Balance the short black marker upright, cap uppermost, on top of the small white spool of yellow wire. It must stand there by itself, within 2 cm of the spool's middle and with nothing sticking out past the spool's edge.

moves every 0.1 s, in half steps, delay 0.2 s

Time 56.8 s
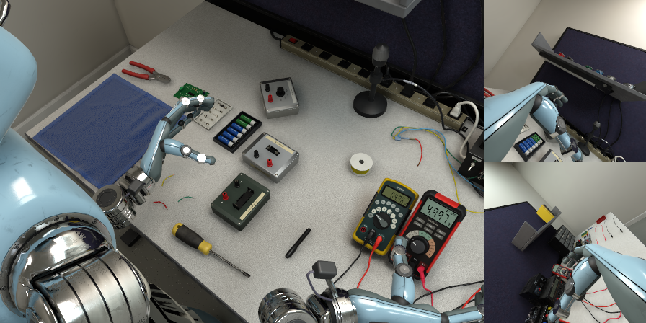C554 R556656313551514585585510448108t516523626i525655627m507655627r489656622l472656603e448674248 L464673400597522507501528404108t516477626i525345627m507345627r489344622l472344603e349679339

hold
Li499500500m500502500
Li497500500m499522502r500512503l500503502
Li494500500m498556491r499548501l502530515
Li493500500m500572471r500579478l507571508
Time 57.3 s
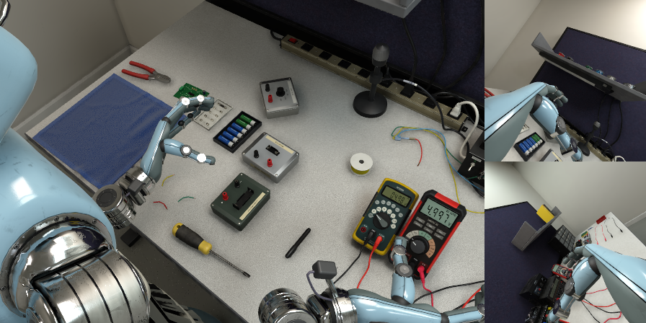C554 R556656313550514585585510448108t516523626i525655627m507655627r489656622l472656603e448674248 L464673400597522507501528404108t516477626i523345627m506359629r489352624l472347605e349679339

Lm502559455r501574450l509587472
Li497500500r502542453l504559448
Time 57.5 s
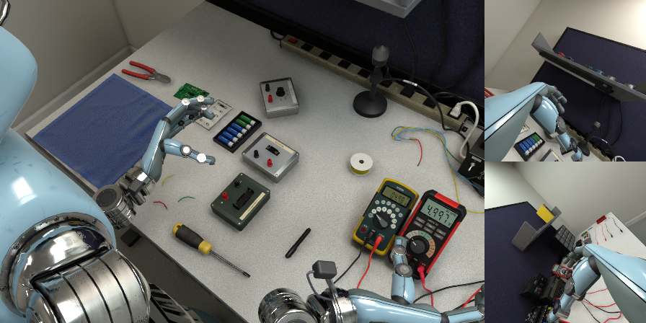C554 R556656313550514585585510448108t516523626i525655627m507655627r489656622l472656603e448674248 L464673400597522507501528404082t516477626i518345627m505412609r488411613l477398618e349679339

Lr501512477l502522458
Lm500503494r501501496l501503482
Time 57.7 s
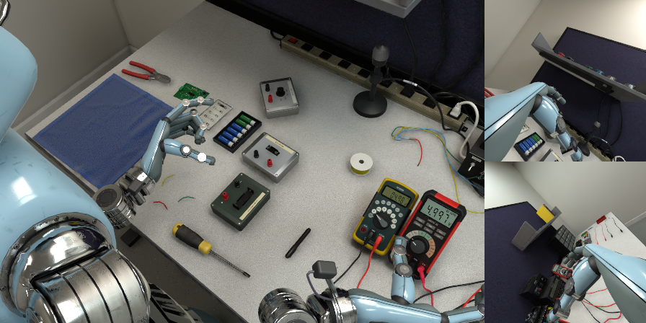C554 R556656313550514585585510448108t516523626i525655627m507655627r489656622l472656603e448674248 L464673400597522507501528404075t516478626i517345627m507428587r489434581l479437585e349679339

Lm500501498r501501497l502500497
Lt500499500i500503500r501501494l501500494
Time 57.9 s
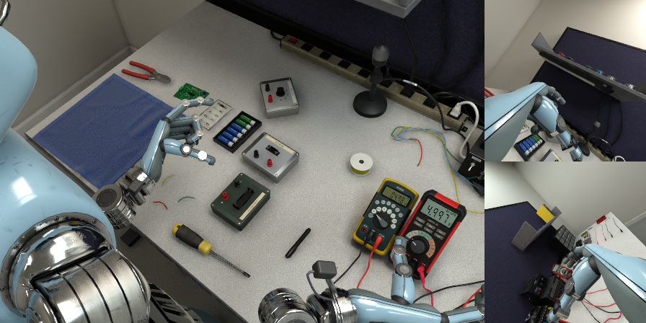C554 R556656313550514585585510448108t516523626i525655627m507655627r489656622l472656603e448674248 L464673400597522508501528404072t516477627i516345627m507431582r490436577l479440568e349679339

L502500499503504501500t500491501i500512500r500501495
L505502497505510504500t500489500i500512500
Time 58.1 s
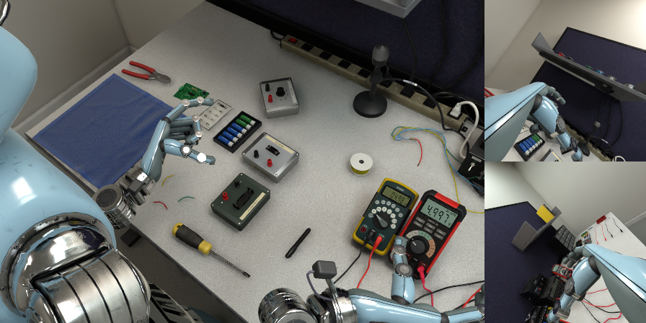C554 R556656313550514585585510448108t516523626i525655627m507655627r489656622l472656603e448674248 L464673400597522508501528404072t516477626i516345627m507431582r491436574l480439566e349679339

L509504496509518506500t500490500i500512500
L513504494513524508500t500488500i500512500
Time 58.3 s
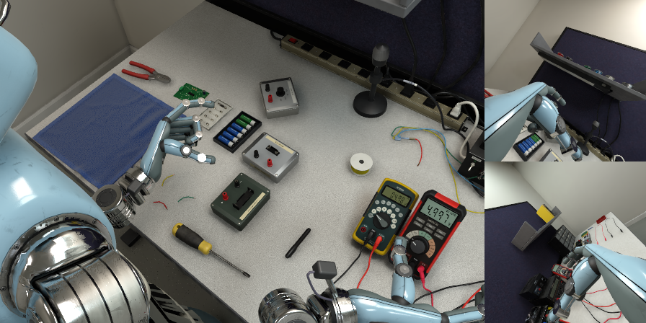C554 R556656313550514585585510448108t516523626i525655627m507655627r489656622l472656603e448674248 L464674399597524503495531405057t516468627i516356627m507431582r491437572l479439563e348678341

L516504492518532512500i500512500
L518504490523538513500i500512500
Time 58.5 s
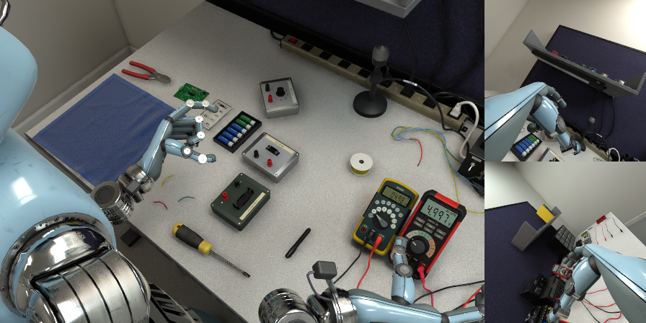C554 R556656313550514585585510448108t516523626i525655627m507655627r489656622l472656603e448674248 L466674398596528494484536408048t516462627i516364627m507431582r491437572l479439563e345678346

L519504489527542511500i500512500
L520506491528544510500t500495499i500512500
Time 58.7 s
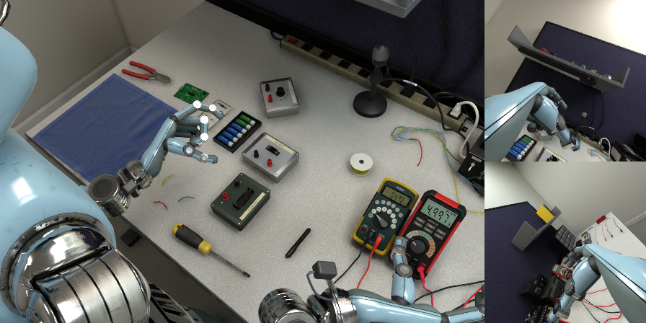C554 R556656313550514585585510448108t516523626i525655627m507655627r489656622l472656603e448674248 L468675396593533483469543415042t516459628i516372627m507431582r491437572l479439563e342676355

L520508491527544508500t500491500i500512500
L519506492526546506500t500488500i500512500
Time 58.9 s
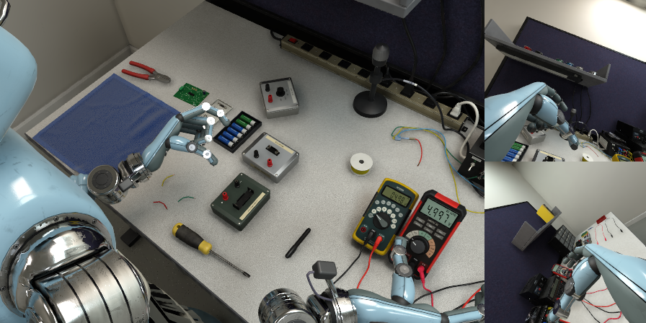C554 R556656313550514585585510448108t516523626i525655627m507655627r489656622l472656603e448674248 L470676395589538474457549424037t516458628i516378627m507431582r491437572l479439563e340674368

L520504494528546505500t500488500i500512500
L520504494529546504500t500488499i500505500
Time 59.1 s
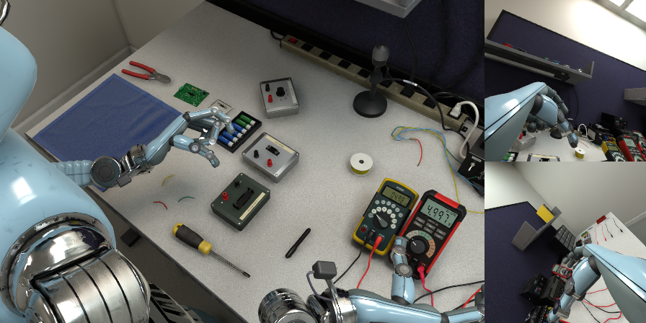C554 R556656313550514585585510448108t516523626i525655627m507655627r489656622l472656603e448674248 L472677393581544461441556442024t517449628i516387627m507430582r491437572l479439563e340667385

L522504493528548505500t500488499i500505500
L523504492528548505500t499488499
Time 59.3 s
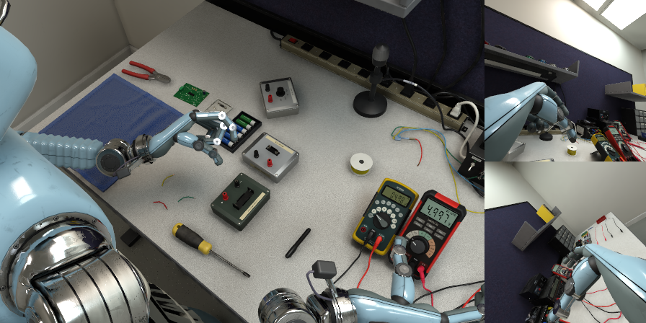C554 R556656313551514585585510448108t516523626i525655627m507655627r489656622l472656603e448674248 L474678392575549455434560455017t517445628i516391627m507430582r491437572l479439563e345657402

L525506488529546507500t499489501
L529506483533544509500t499491500i500501500
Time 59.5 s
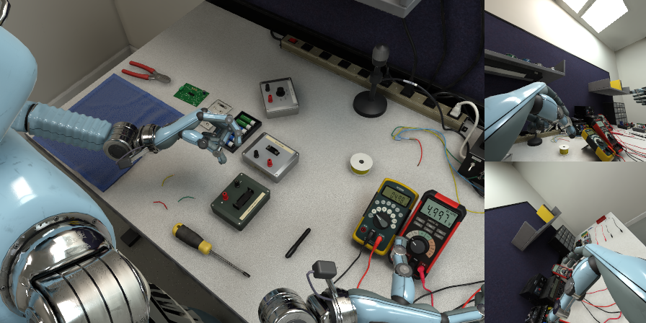C554 R556656313551514585585510448108t516523626i525655627m507655627r489656622l472656603e448674248 L476679391563557447425563479008t517436627i516393627m507430582r491437572l479439563e353648414

L533506480535540512500t499498500i501504500m500501498r500500498l501500498
L533508478539536515500t498501500i500501500m500501500r499500500l501500500
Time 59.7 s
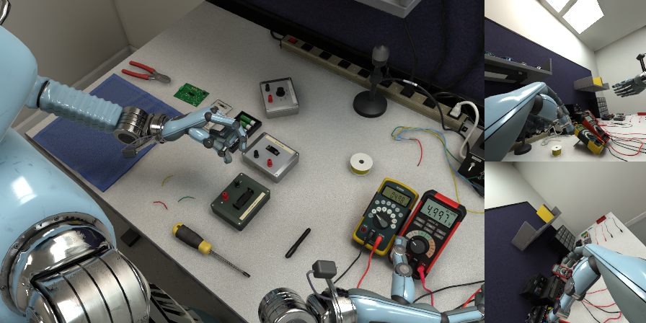C554 R556656313551514585585510448108t516523626i525655627m507655627r489656622l472656603e448674248 L478680389555564446422562494003t518431628i516393627m507431582r491437572l479439563e361640422

L535510474543532517500t499497499m500501500r500500501
L537510470544528519500t499496500i500502499m500501498r500500499l501500499
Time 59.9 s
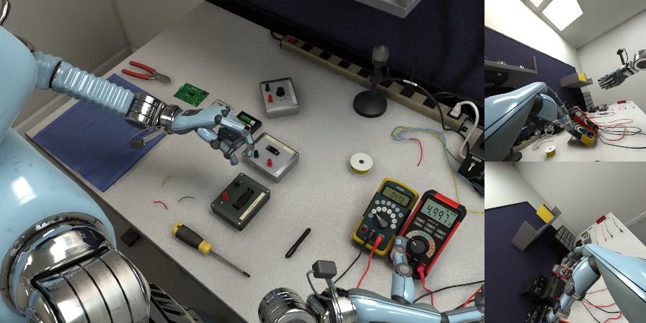C554 R556656313551514585585510448108t516523626i525655627m507655627r489656622l472656603e448674248 L481682387544574449419557514003t518432628i517394627m507431582r491437571l479439562e370633427

L541512468546524517500m500501496r500500497l501500497
L541514465547520516500t498498500i500502500r500500496
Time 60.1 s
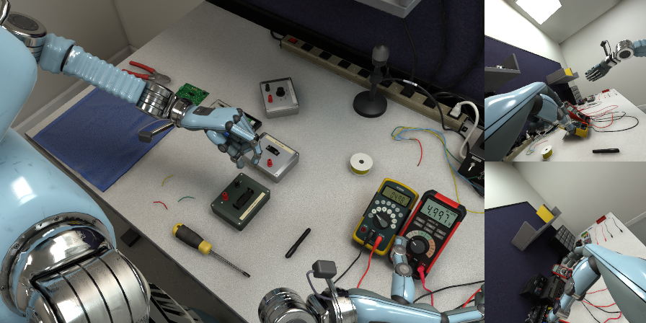C554 R556656313551514585585510448108t516523626i525655627m507655627r489656622l472656603e448674248 L485684385534585458418548531001t518430628i517394627m507431582r491437571l479439562e379626430

L542518459550516517500t498500499i499499501m500499500r500500502l501500502
L546524454553512515500t498502501l500500502
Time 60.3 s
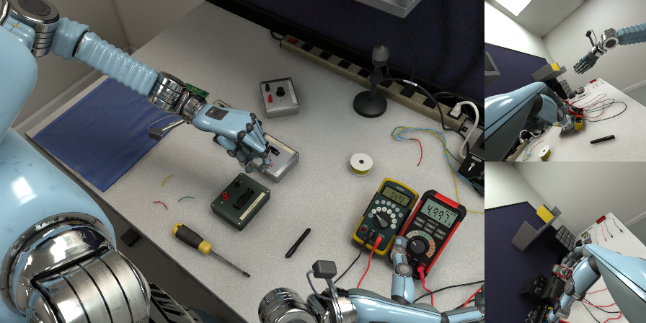C554 R556656313551514585585510448108t516523626i525655627m507655627r489656622l472656603e448674248 L489686382525593472418536545000t518427628i517396627m506432581r491437569l479439560e388619431

L550536445553504507500t498503499
L552548434553498500500t499501499l501500501
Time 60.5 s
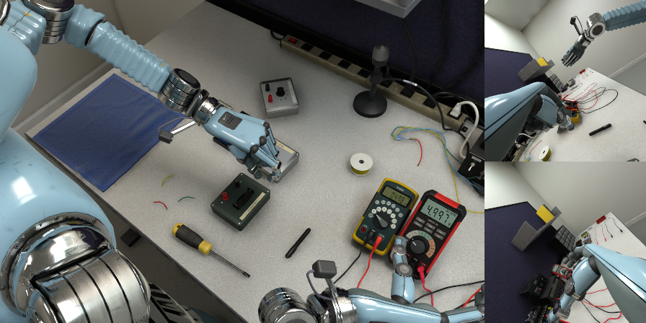C554 R556656313551514585585510448108t516523626i525655627m507655627r489656622l472656603e448674248 L494689378519598490419521555000t518427628i516394628m506432581r491437571l479439562e399613430

L547558430551498490500t499502499
L539564433546498476500t499500499
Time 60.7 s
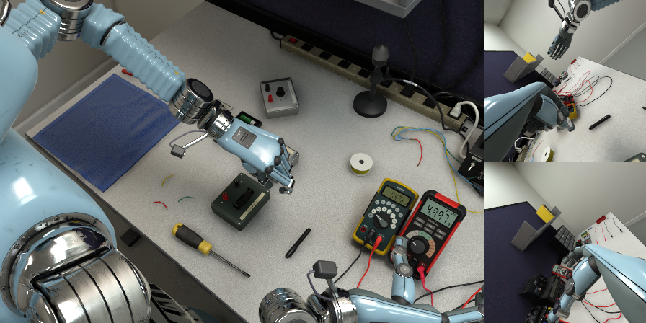C554 R556656313551514585585510448108t516523626i525655627m507655627r489656622l472656603e448674248 L501696370519597515419507558000t517428627i516393628m507431581r491437572l479439563e409615427

L528564442543500471500
L519558453540506473500
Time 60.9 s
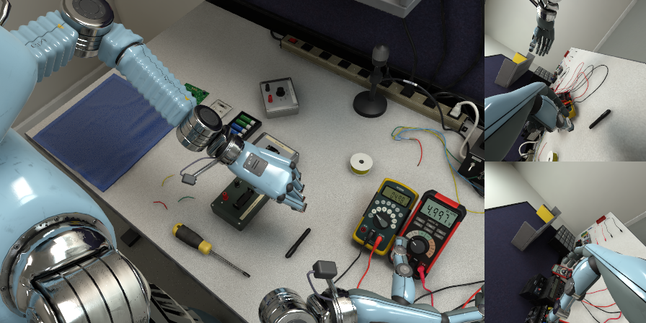C554 R556656313551514585585511448108t516523626i525655627m507655627r489656622l472656603e448674248 L505701365526593527419505559000t517429627i516393628m507431581r491437572l480439563e414627422

L512556465534508479500
L508554476528508484500
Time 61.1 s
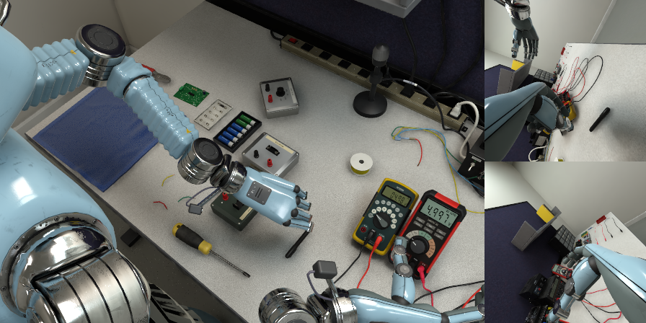C554 R556656313551514585585510448108t516523626i525655627m507655627r489656622l472656603e448674248 L508707360535584541421504561000t516428626i516393628m507431581r491437572l480439563e415639416

L503546486518506490500e499542470
L500536493509506496500e500522483
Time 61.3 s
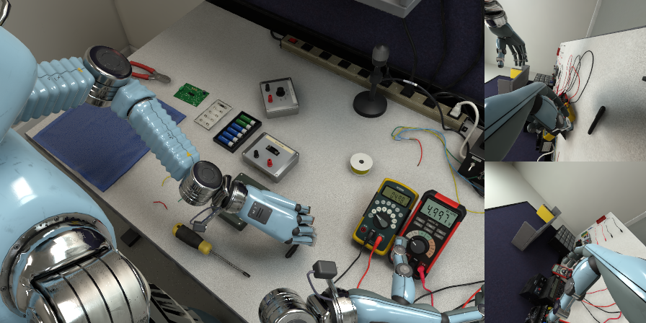C554 R556656313550514585585511448108t516523626i525655627m507655627r489656622l472656603e448674248 L509713358542577548423502564000t516428626i516393628m507431581r491437572l480439563e415646411

L501522497
hold
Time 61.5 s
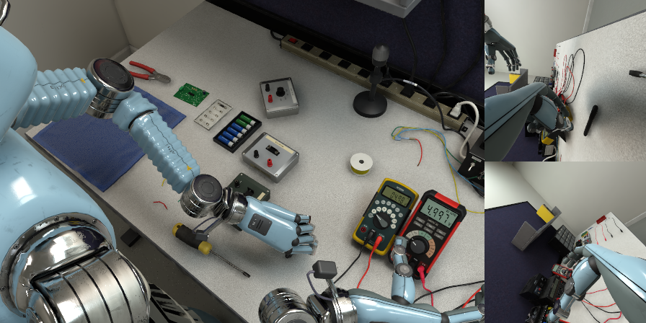C554 R556656313550514585585510448108t516523626i525655627m507655627r489656622l472656603e448674248 L510716357544574551424500565000t516428626i516393628m507431581r491437572l480439563e415648409

hold
L494514502
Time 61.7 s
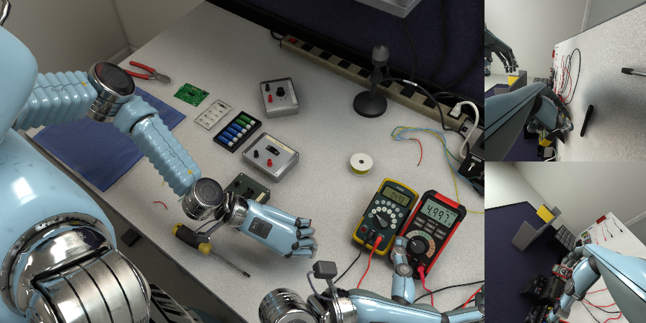C554 R556656313550514585585510448108t516523626i525655627m507655627r489656622l472656603e448674248 L510718357544574551425500566000t516428626i516393628m507431581r491437572l480439563e415649408

L493528504
L495536503
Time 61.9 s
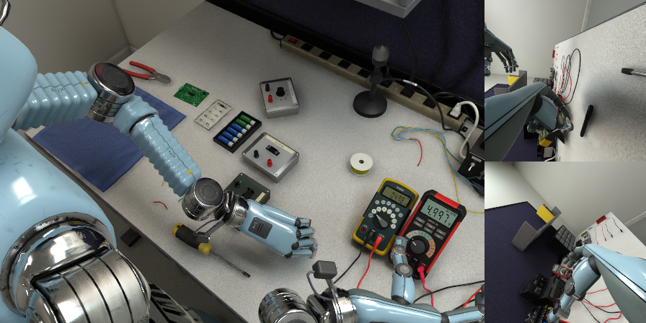C554 R556656313550514585585510448108t516523626i525655627m507655627r489656622l472656603e448674248 L509719357544574551425500566000t516428626i516393628m507431581r491437572l480439563e415650408

L497536502
L498530501
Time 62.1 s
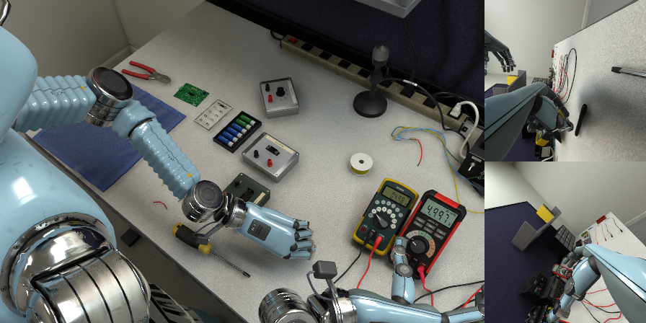C554 R556656313550514585585510448108t516523626i525655627m507655627r489656622l472656603e448674248 L509724358544574550425500566000t516428626i516393628m507431581r491437572l480439563e413653407

L498522501
L500516500
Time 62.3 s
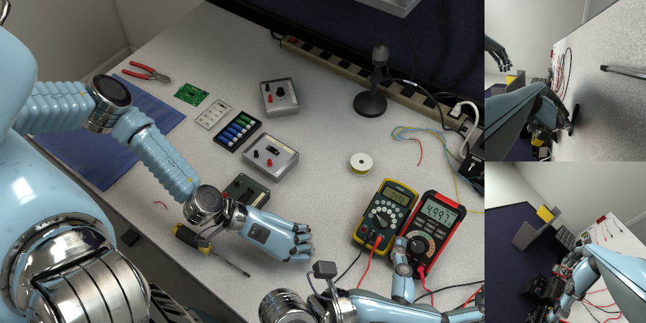C554 R556656313550514585585510448108t516523626i525655627m507655627r489656622l472656603e448674248 L509727358544574550425500566000t516428626i516393628m507431581r491437572l480439563e412655405

L497516499
L497516499
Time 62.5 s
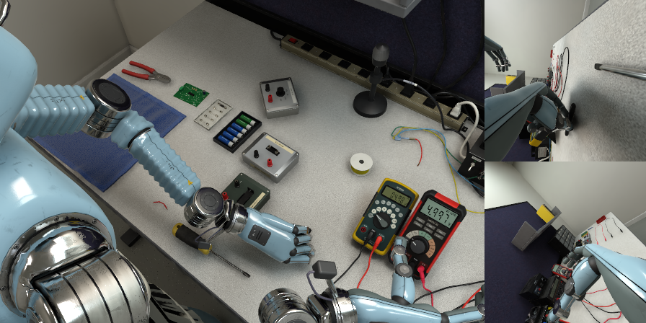C554 R556655313550514585585510448108t516523626i525655627m507655627r489656622l472656603e448674248 L509727358545574551425501566000t516428626i516394627m507431581r491437572l480439563e411656404

hold
Lt501500500
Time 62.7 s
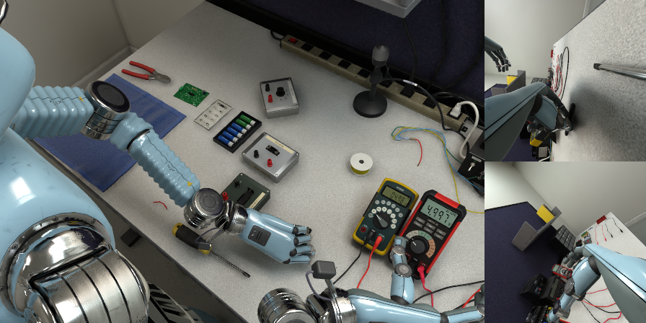C554 R556655313550514585585510448108t516523626i525655627m507655627r489656622l472656603e448674248 L509727358545573551425501566000t516428626i516394627m507431581r491437572l480439563e411657404

hold
hold
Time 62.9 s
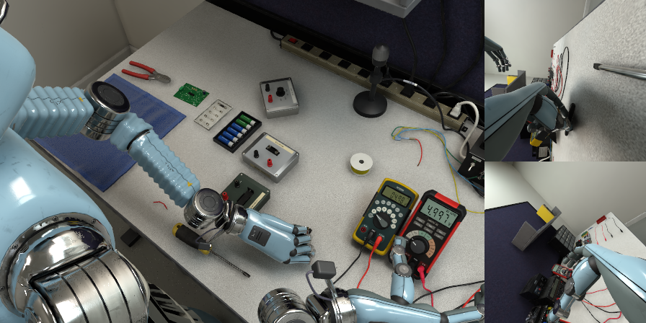C554 R556656313550514585585510448108t516523626i525655627m507655627r489656622l472656603e448674248 L509727358545573551425501566000t516428626i516394627m507431581r491437572l480439563e411657404

L496508501
L496500501t501495501i501504501
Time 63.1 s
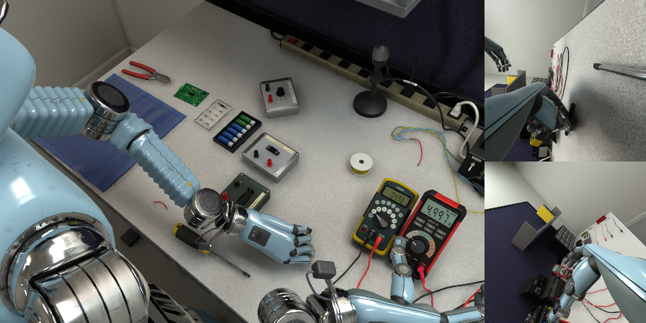C554 R556656313550514585585510448108t516523626i525655627m507655627r489656622l472656603e448674248 L509727358545573551425501566000t516428626i516394627m507431581r491437572l480439563e411657404

L497498499t501493500
Lt500493500
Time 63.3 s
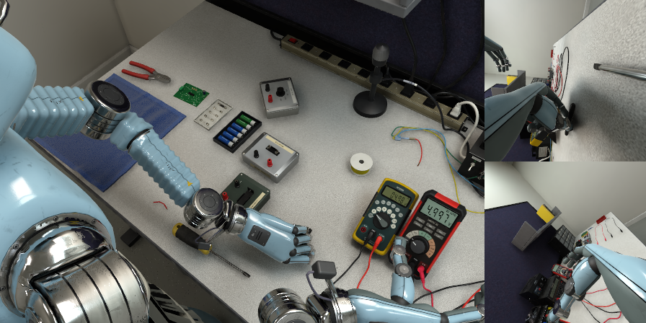C554 R556656313551514585585510448108t516523626i525655627m507655627r489656622l472656603e448674248 L509727358545574550425501566000t516427627i517394628m507430581r491437572l480439563e411656404

Lt500498499i500505500
Li500505500
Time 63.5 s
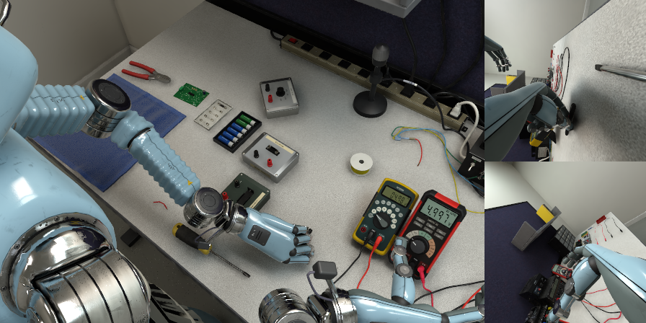C554 R556656312551514585585510448108t516523626i525655627m507655627r489656622l472656603e448674248 L509727358544574550425500566000t517425627i517396628m507429581r491437572l480439563e411656405

Lt499491497i500505500
Lt499496499i501506500
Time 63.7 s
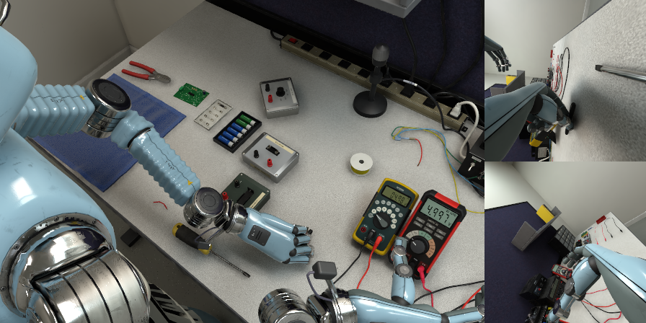C554 R556656312551514585585510448108t516523626i525655627m507655627r489656622l472656603e448674248 L509727358544574550425500566000t517426627i517397628m506429581r491437572l480439563e412656405

Lt499493499
Lt498499499i500502499r500500499
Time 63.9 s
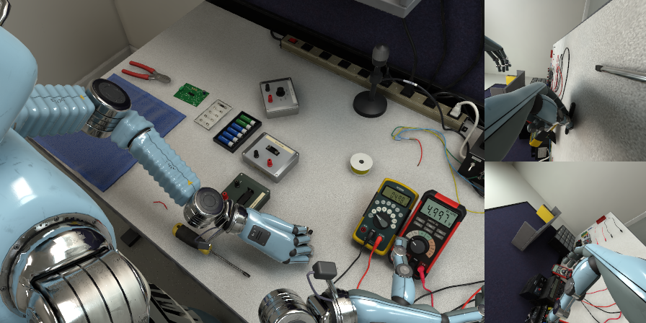C554 R556656312551514585585510448108t516523626i525655627m507655627r489656622l472656603e448674248 L509727357544574550425500566000t518422627i517398628m506430581r491437572l480439563e412656405

Lt499497499m501502498r500500497l500500498
Lt499496499i500503499m501502497l500500497
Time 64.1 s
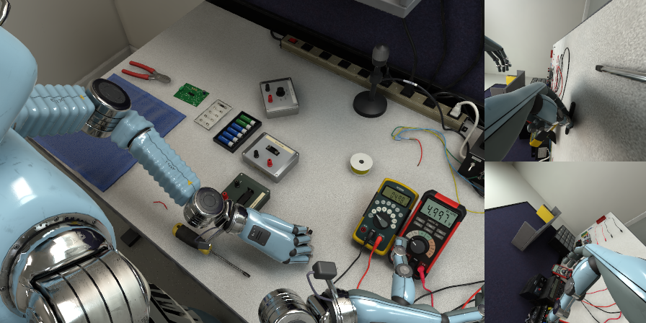C554 R556656312551514585585510448108t516523626i525655627m507655627r489656622l472656603e448674248 L509727357544574550425500566000t518423627i517399628m506429581r491437572l480439563e412656405

Lr500500497l501500497
Lt498497499m500501496r499499497l501500498
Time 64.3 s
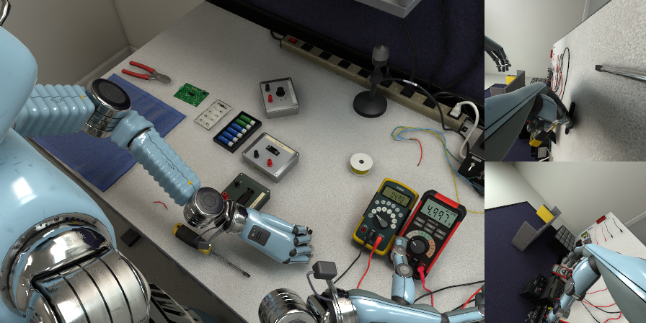C554 R556656313551514585585510448108t516523626i525655627m507655627r489656622l472656603e448674248 L509727358544574550425500566000t518422627i517399627m507430581r491437570l479439561e412656405

hold
hold
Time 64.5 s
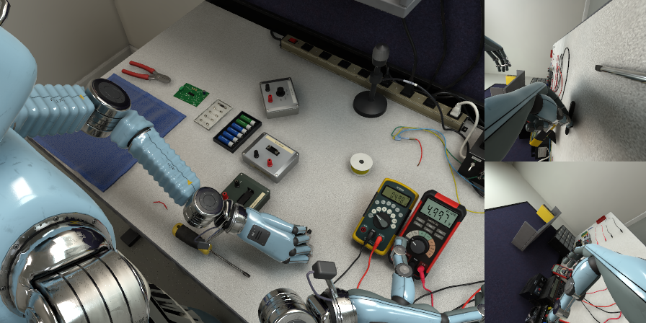C554 R556656313551514585585510448108t516523626i525655627m507655627r489656622l472656603e448674248 L508727358544574551425500566000t518422627i517399628m507430581r491437568l480439560e412656405

L501498502r500500499l501500499
L502492503498498501500
L504478507496494501500e508484512
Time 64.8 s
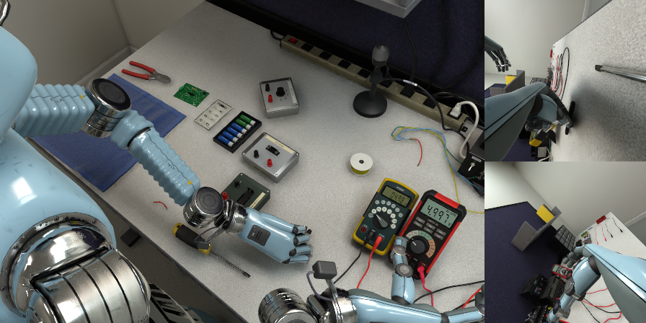C554 R556656313550514585585510448108t516523626i525655627m507655627r489656622l472656603e448674248 L508727358544574550425500566000t518421627i517399628m506430581r490437568l479439559e412656405

L507468510490492500500e506480515
L512462514484486501500e500484514
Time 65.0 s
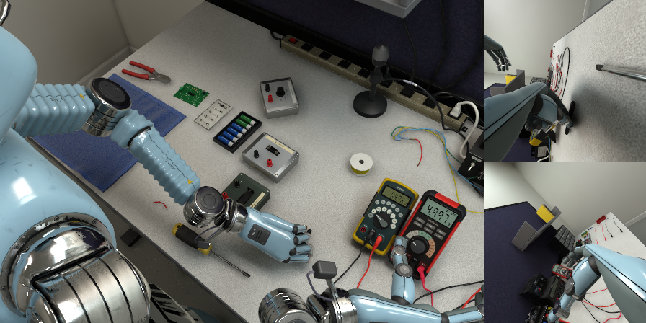C554 R556656313550514585585510448108t516523626i525655627m507655627r489656622l472656603e448674248 L509725358543575550423501564000t518421627i517399628m506430581r491437567l479439559e412654406

L515458519479480502500e498488511
L518458524472474502500
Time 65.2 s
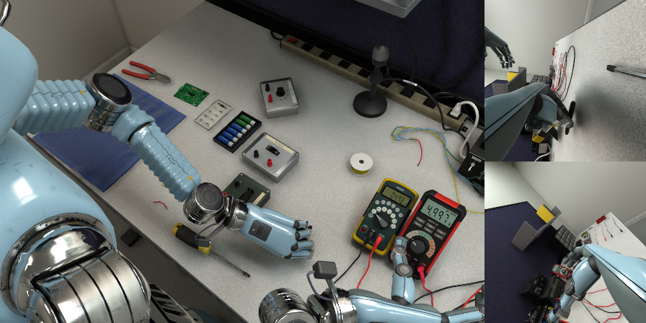C554 R556656313550514585585510448108t516523626i525655627m507655627r489656622l472656603e448674248 L510722360541577548421503562000t518421627i517399628m506430581r491437567l479439558e412652408

L521458531470468501500
L525460536467466501500
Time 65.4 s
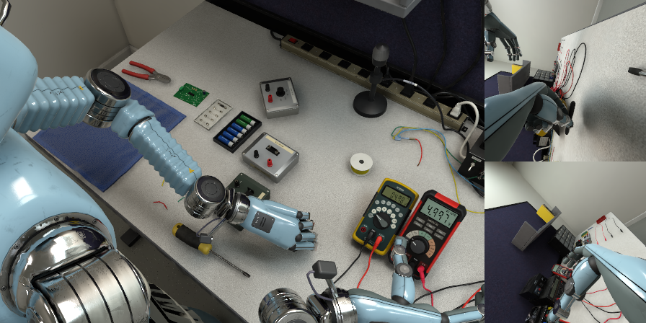C554 R556656313550514585585510448108t516523626i525655627m507655627r489656622l472656603e448674248 L511717361536582545416508554000t518421627i517399628m506430581r491437567l479439558e412651409

L528462541463464499500
L530464545463464499500
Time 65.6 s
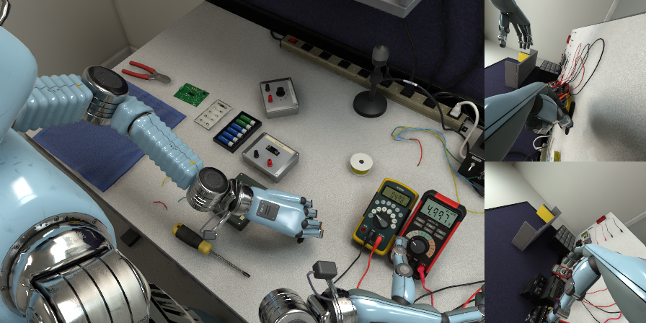C554 R556656313550514585585510448108t516523626i525655627m507655627r489656622l472656603e448674248 L514712366529589536409514538000t518421627i517399628m506430581r491437567l479439558e411651409

L531468549464464497500
L533472552465464495500e496510493
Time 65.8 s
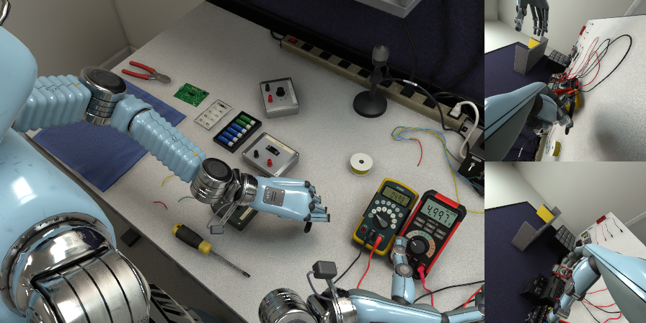C554 R556656313550514585585510448108t516523626i525655627m507655627r489656622l472656603e448674248 L517709369526592529405518527000t518421627i517399628m506430581r491437567l479439558e410652409

L533476552464464493500
L534478554464464493500
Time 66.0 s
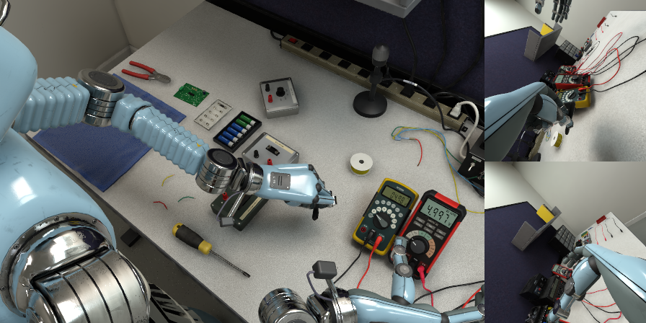C554 R556656313550514585585510448108t516523626i525655627m507655627r489656622l472656603e448674248 L521705376523596517403522506000t518421627i517399628m506430581r491437567l479439558e409653408

L534482554466466492500
L533486555464466490500
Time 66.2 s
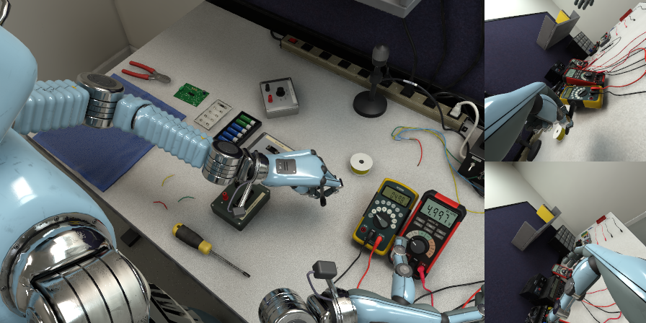C554 R556656313550514585585510448108t516523626i525655627m507655627r489656622l472656603e448674248 L525703381524597506404524490000t518421627i517399628m506430581r491437567l479439558e410655407

L533488555464464490500
L533492555466464489500e513518472
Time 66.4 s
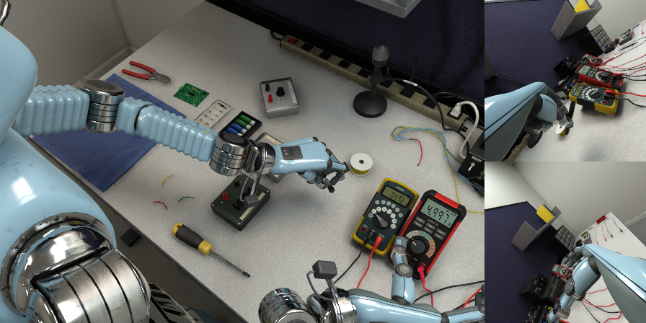C554 R556656313551514585585510448108t516523626i525655627m507655627r489656622l472656603e448674248 L529701387527596496407525474000t518421627i517399628m506430581r491437567l479439558e410657404

L533496552465464488500e518518469
L530500552464464486500e517520462
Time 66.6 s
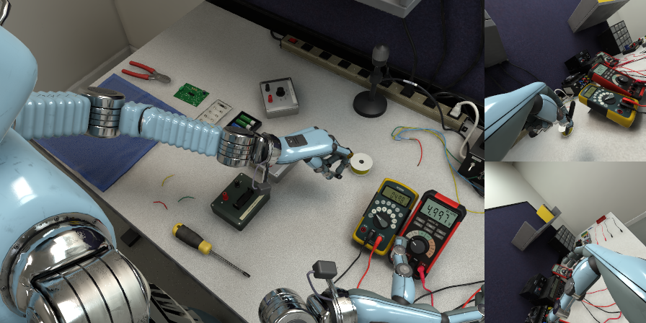C554 R556656313551514585585510448108t516523626i525655627m507655627r489656622l472656603e448674248 L532700391530595489411524462000t518421627i517399628m506430581r491437567l479439558e412659402

L528504549465466485500e520520458
L526508545467466484500e522520454
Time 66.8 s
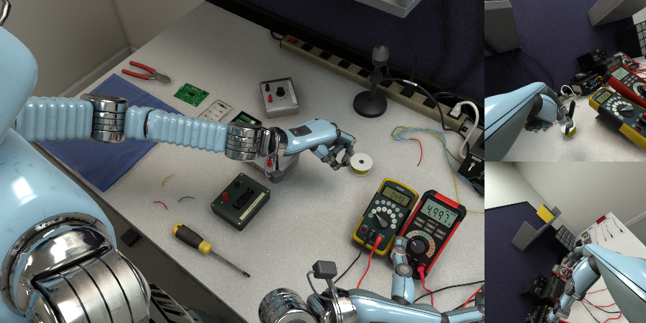C554 R556656313551514585585510448108t516523626i525655627m507655627r489656622l472656603e448674248 L537700398538590478420520444000t518421627i517399628m506430581r491437567l479439558e414660398

L524510542468464485500
L520512537470466484500
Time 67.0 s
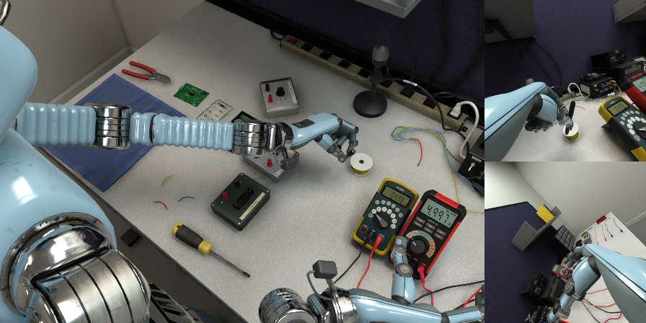C554 R556656313551514585585510448108t516523626i525655627m507655627r489656622l472656603e448674248 L540701403546584471429516432000t518421627i517399628m506430581r491437567l479439558e416662393

L517514529474470484500
L514518524478476486500
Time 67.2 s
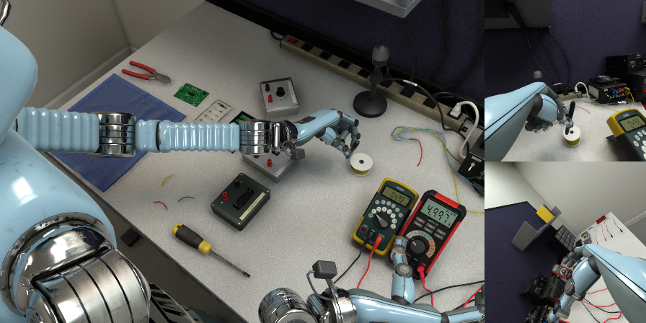C554 R556656313551514585585510448108t516523626i525655627m507655627r489656622l472656603e448674248 L543701407555577468439511421000t518421627i517399628m506430581r491437567l479439558e419664388

L513518523483480490500e526492475
L511518517490486492500e525488488
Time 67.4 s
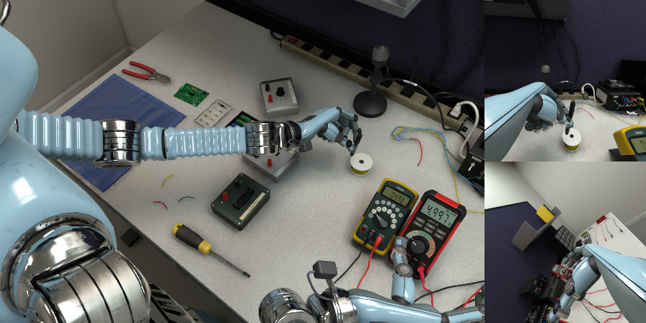C554 R556656313551514585585510448108t516523626i525655627m507655627r489656622l472656603e448674248 L544703409560572467446507416000t518421627i517399628m506430581r491437567l479439558e422664384

L511514512495492496500e520488491
L504510507e511494495
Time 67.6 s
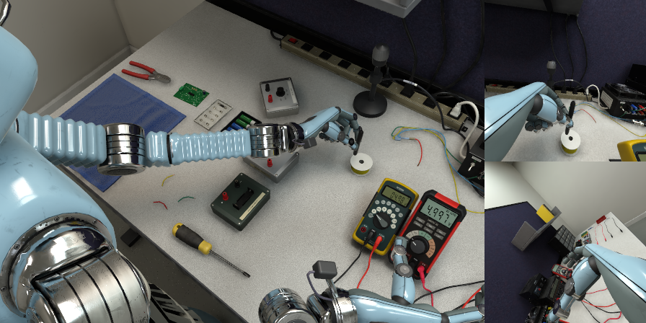C554 R556656313551514585585510448108t516523626i525655627m507655627r489656622l472656603e448674248 L546705412565568467452504413000t518421627i517399628m506430581r491437567l479439558e425663383

L501502502e503496498
hold
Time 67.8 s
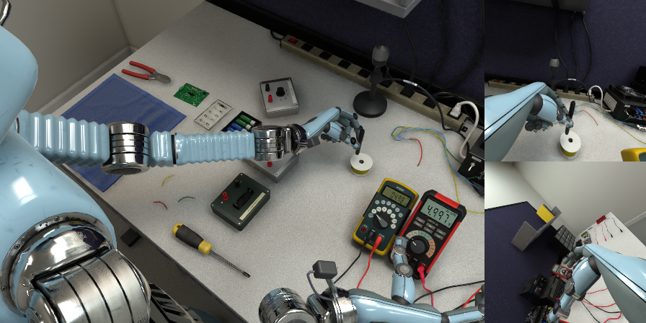C554 R556656313551514585585510448108t516523626i525655627m507655627r489656622l472656603e448674248 L547706413566567467453503412000t518421627i517399628m506430581r491437567l479439558e426662382

hold
L500500500499500498500
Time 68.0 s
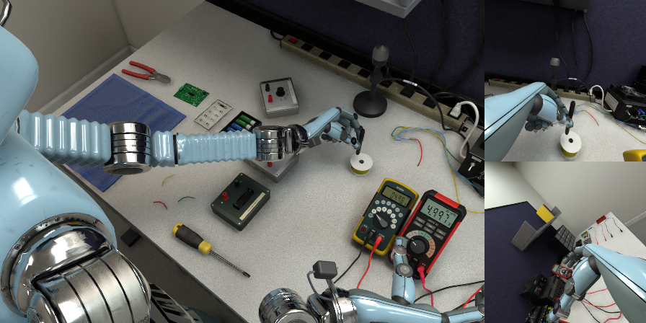C554 R556656313550514585585510448108t516523626i525655627m507655627r489656622l472656603e448674248 L547707413566567467454503412000t518421627i517399628m506430581r491437567l479439558e426662382

hold
L497500499500500500500
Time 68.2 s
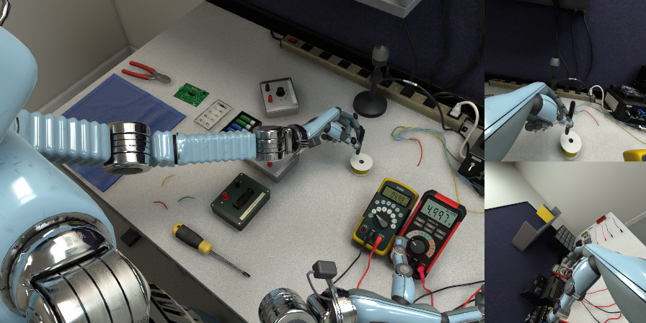C554 R556656313550514585585510448108t516523626i525655627m507655627r489656622l472656603e448674248 L547707413567567467454503412000t518421627i517399628m506430581r491437567l479439558e426662382

hold
L500498500
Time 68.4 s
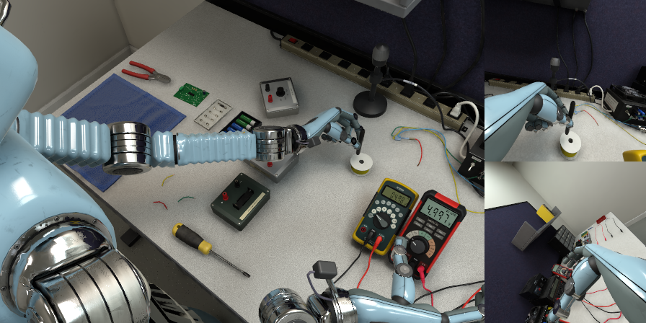C554 R556656313550514585585510448108t516523626i525655627m507655627r489656622l472656603e448674248 L547707413567567467454503411000t518421627i517399628m506430581r491437567l479439558e426662382

L500500500
L500510500503500498500
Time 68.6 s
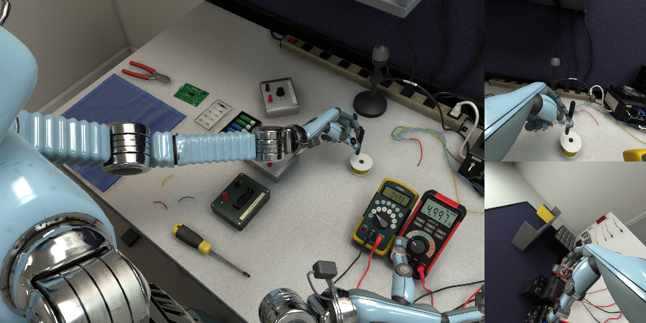C554 R556656313550514585585510448108t516523626i525655627m507655627r489656622l472656603e448674248 L547707413567567467454503411000t518421627i517399628m506430581r491437567l479439558e426662382

L496522498e505500489
L496524498503500498500e506498494
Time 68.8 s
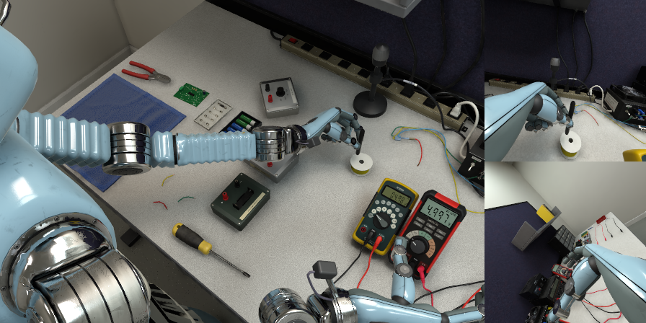C554 R556656313550514585585510448108t516523626i525655627m507655627r489656622l472656603e448674248 L547707413567567468454504412000t518421627i517399628m506430581r491437567l479439558e426662381

L499518498e506496498
L499512498e507496500
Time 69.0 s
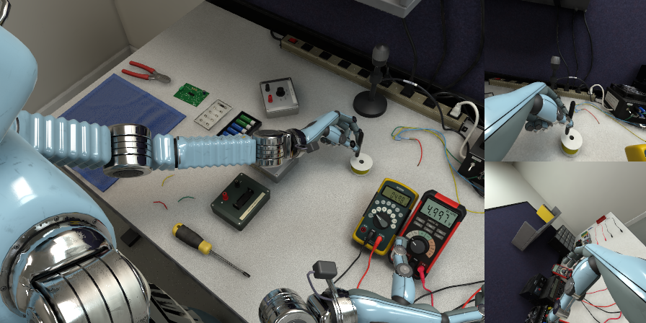C554 R556656313550514585585510448108t516523626i525655627m507655627r489656622l472656603e448674248 L546710413568566468454505412000t518421627i517399628m506430581r491437567l479439558e427662380

L499508498e506496501
hold
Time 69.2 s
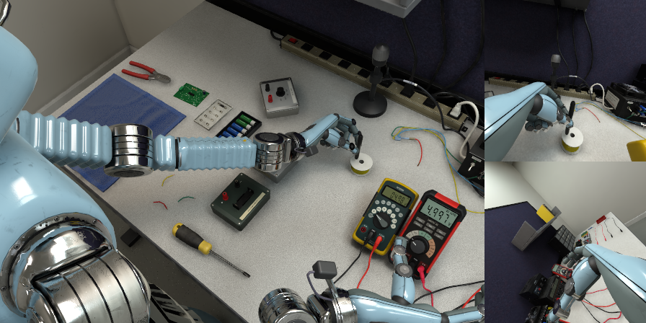C554 R556656313550514585585510448108t516523626i525655627m507655627r489656622l472656603e448674248 L546712413568566469454506412000t518421627i517399628m506430581r491437567l479439558e428661380

hold
hold
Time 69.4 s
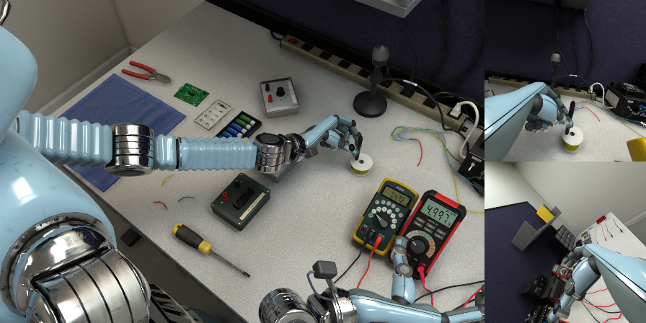C554 R556656313550514585585510448108t516523626i525655627m507655627r489656622l472656603e448674248 L546712413568566469454506412000t518421627i517399628m506430581r491437567l479439558e428661380

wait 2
Lt499499500i500502500m500501498
Lt500501500i500501500m500501500l500499500
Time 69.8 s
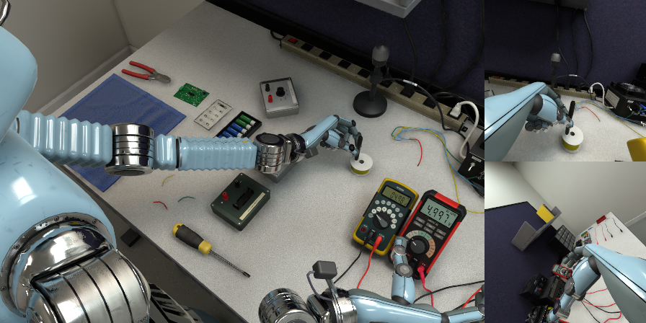C554 R556656313550514585585510448108t516523626i525655627m507655627r489656622l472656603e448674248 L546712413568566469454506412000t518421627i517399628m506430581r491437567l479439558e428661380

Li500498500m500501500l500499500
Lt499505500i499495500m500500499l500501500
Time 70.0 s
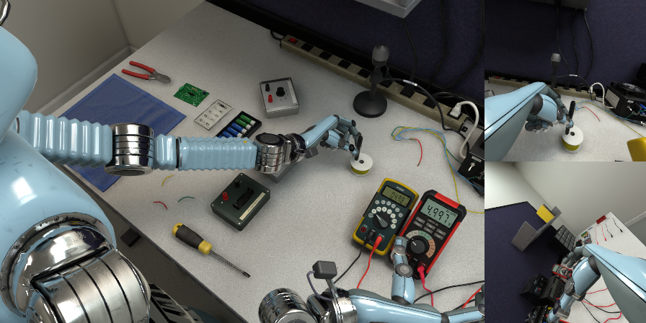C554 R556656313550514585585510448108t516523626i525655627m507655627r489656622l472656603e448674248 L546712413568566469454506412000t518422627i517399628m506430581r491437567l479439558e428661380

L500500500t499508501i499491500m500500499r500500501l501501501
Lt498508502i499494500m501500500r500500503l501501503
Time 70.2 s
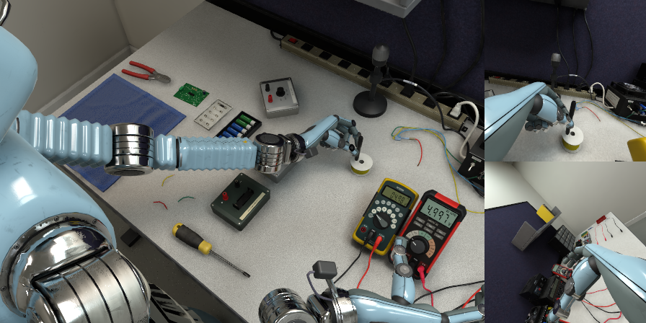C554 R556656313550514585585510448108t516523626i525655627m507655627r489656622l472656603e448674248 L546712413568566469454506412000t519423627i517397628m506430581r491437567l479438558e428661380

Lt498504501i499498499l501500502
Lr500500503l501500502
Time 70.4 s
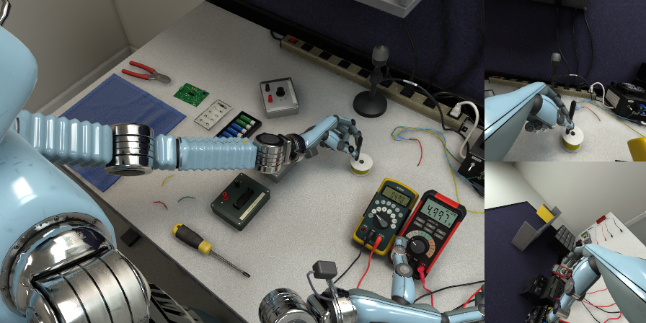C554 R556656313550514585585510448108t516523626i525655627m507655627r489656622l472656603e448674248 L546712413568566469454506412002t518429628i517391628m507430581r491438568l479439560e428661380

Li500501500m500501500r500499502l501500502
hold
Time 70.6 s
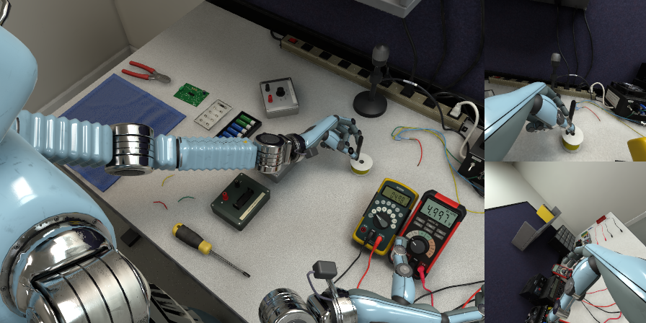C554 R556656313550514585585510448108t516523626i525655627m507655627r489656622l472656603e448674248 L546712413568566469454506412003t517430628i516392627m507430581r491438570l479439561e428661380

L493496504t499511499i500488500
L484490508t499511499i500487500e475508524
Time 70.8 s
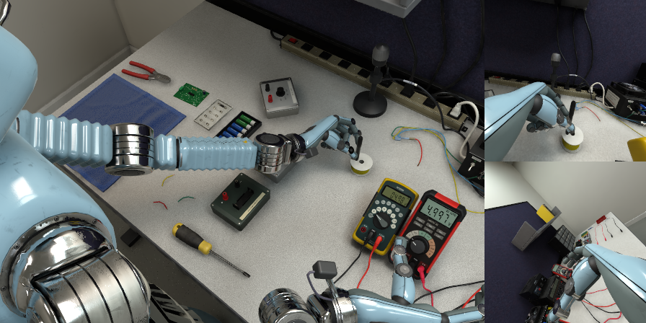C554 R556656313550514585585510448108t516523626i525655627m507655627r489656622l472656603e448674248 L546712413568566469454506412006t517433629i516391628m507429581r491437572l480439563e428661380

L473482514e461512539
L465470516e450514544
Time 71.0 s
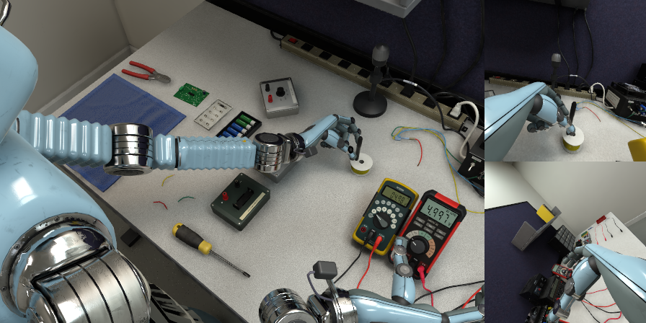C554 R556656313550514585585510448108t516523626i525655627m507655627r489656622l472656603e448674248 L545711413568567469454506412018t517441628i516382628m507430582r491437572l480439563e426662382

L462460519m500501500e445512547
L459452518e444506550
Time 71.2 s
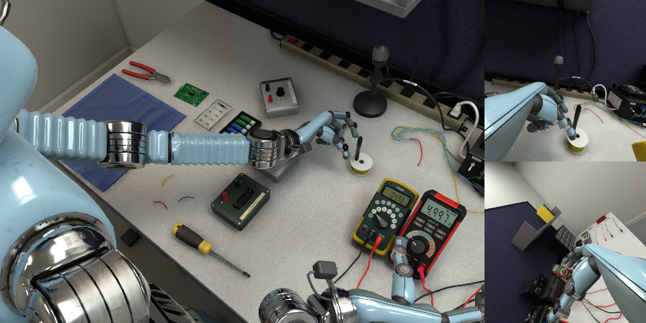C554 R556656313550514585585510448108t516523626i525655627m507655627r489656622l472656603e448674248 L541708415568567469454506411023t516444628i516379627m507430582r491437572l480439563e420663387

L462450516
L467456515
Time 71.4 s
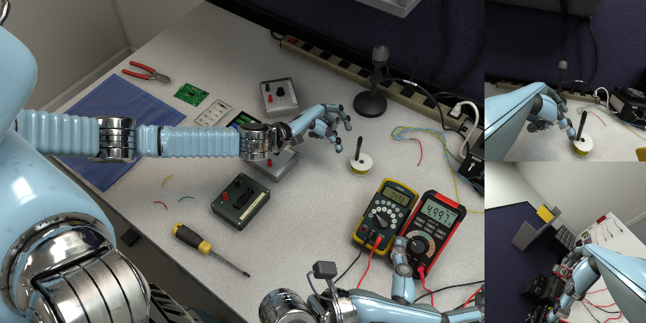C554 R556656313550514585585510448108t516523626i525655627m507655627r489656622l472656603e448674248 L537703417568567469454506411023t516444628i516379627m507430582r491437572l480439563e414664393

L475466512e470500520
L482474510e479502512
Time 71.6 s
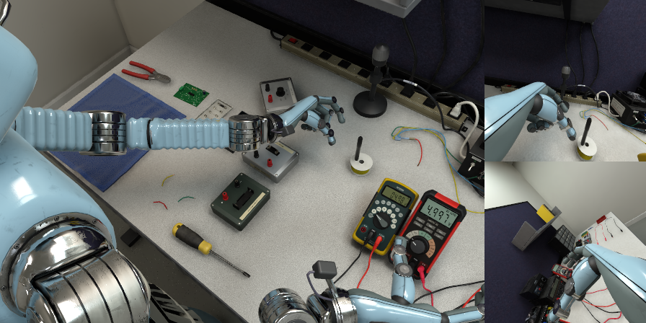C554 R556656313550514585585510448108t516523626i525655627m507655627r489656622l472656603e448674248 L533698419568567469454506411023t516444628i516379627m507430582r491437572l480439563e409664396

L489484505
hold
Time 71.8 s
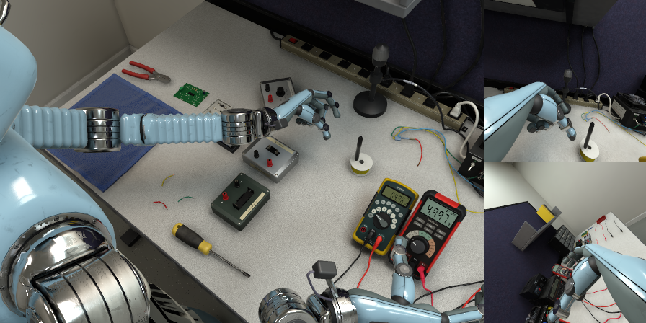C554 R556656313550514585585510448108t516523626i525655627m507655627r489656622l472656603e448674248 L531695420568567469454506412023t516444628i516379627m507430582r491437572l480439563e407664398

hold
hold
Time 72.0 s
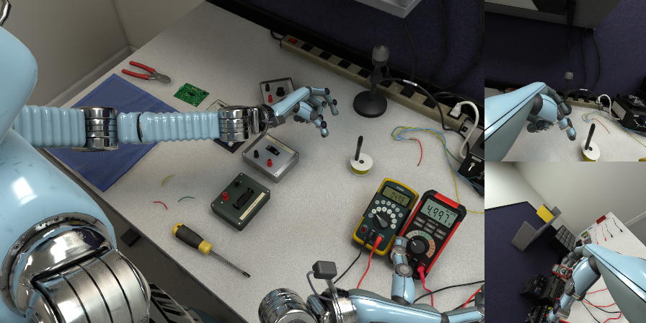C554 R556656313550514585585510448108t516523626i525655627m507655627r489656622l472656603e448674248 L530695420568566469454506412023t516444628i516379627m507430582r491437572l480439563e406664398

hold
hold
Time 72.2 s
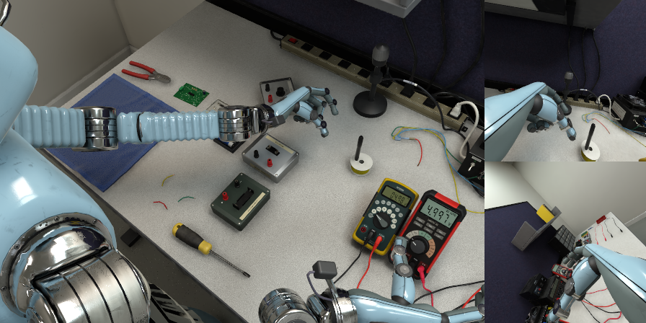C554 R556656313551514585585510448108t516523626i525655627m507655627r489656622l472656603e448674248 L530695420568566469454506412023t516444628i516379627m507430582r491437572l480439563e406664398

hold
hold
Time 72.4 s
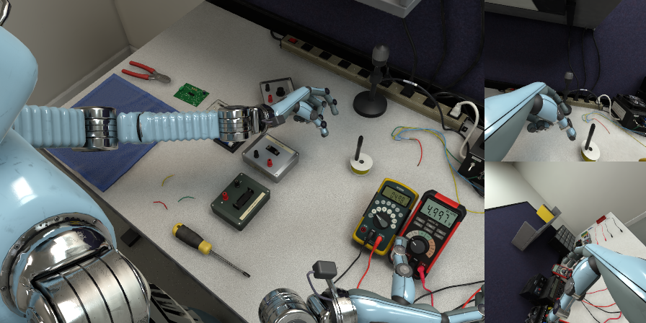C554 R556656313551514585585510448108t516523626i525655627m507655627r489656622l472656603e448674248 L530695420568566469454506412023t516444628i516379627m507430582r491437572l480439563e406664398

hold
hold
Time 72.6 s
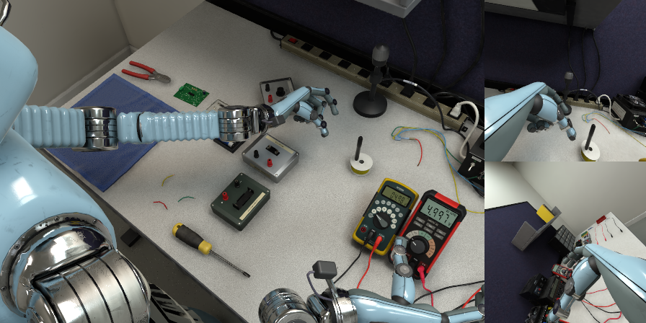C554 R556656313551514585585510448108t516523626i525655627m507655627r489656622l472656603e448674248 L530695420568566469454506412023t516444628i516379627m507430582r491437572l480439563e406664398

hold
hold
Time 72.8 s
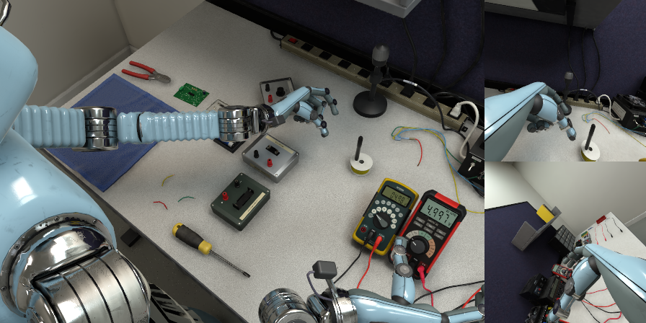C554 R556656313551514585585510448108t516523626i525655627m507655627r489656622l472656603e448674248 L530695420568566469454506412023t516444628i516379627m507430582r491437572l480439563e406664398

hold
hold
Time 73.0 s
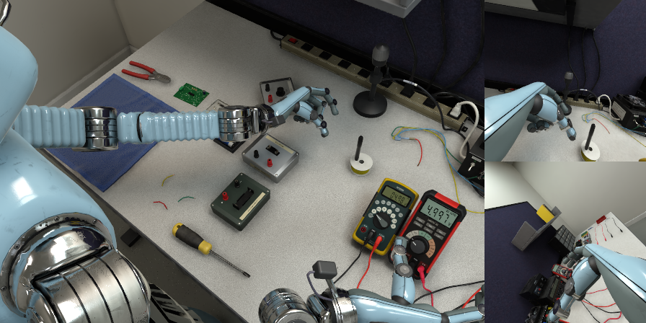C554 R556656313551514585585510448108t516523626i525655627m507655627r489656622l472656603e448674248 L530695420568566469454506412023t516444628i516379627m507430582r491437572l480439563e406664398

hold
hold
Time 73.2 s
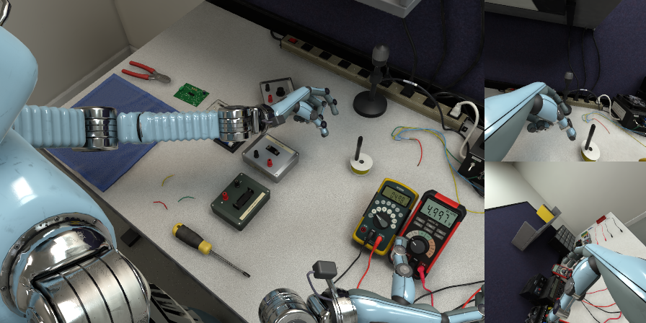C554 R556656313551514585585510448108t516523626i525655627m507655627r489656622l472656603e448674248 L530695420568566469454506412023t516444628i516379627m507430582r491437572l480439563e406664398

hold
hold
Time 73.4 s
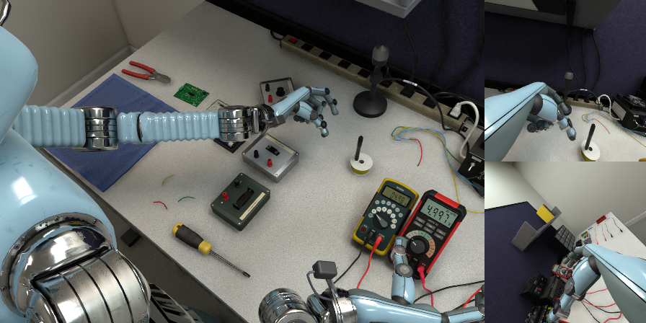C554 R556656313551514585585510448108t516523626i525655627m507655627r489656622l472656603e448674248 L530695420568566469454506412023t516444628i516379627m507430582r491437572l480439563e406664398

hold
hold
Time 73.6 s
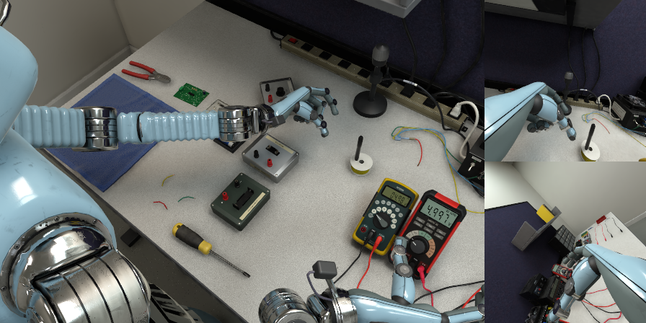C554 R556656313551514585585510448108t516523626i525655627m507655627r489656622l472656603e448674248 L530695420568566469454506412023t516444628i516379627m507430582r491437572l480439563e406664398

done
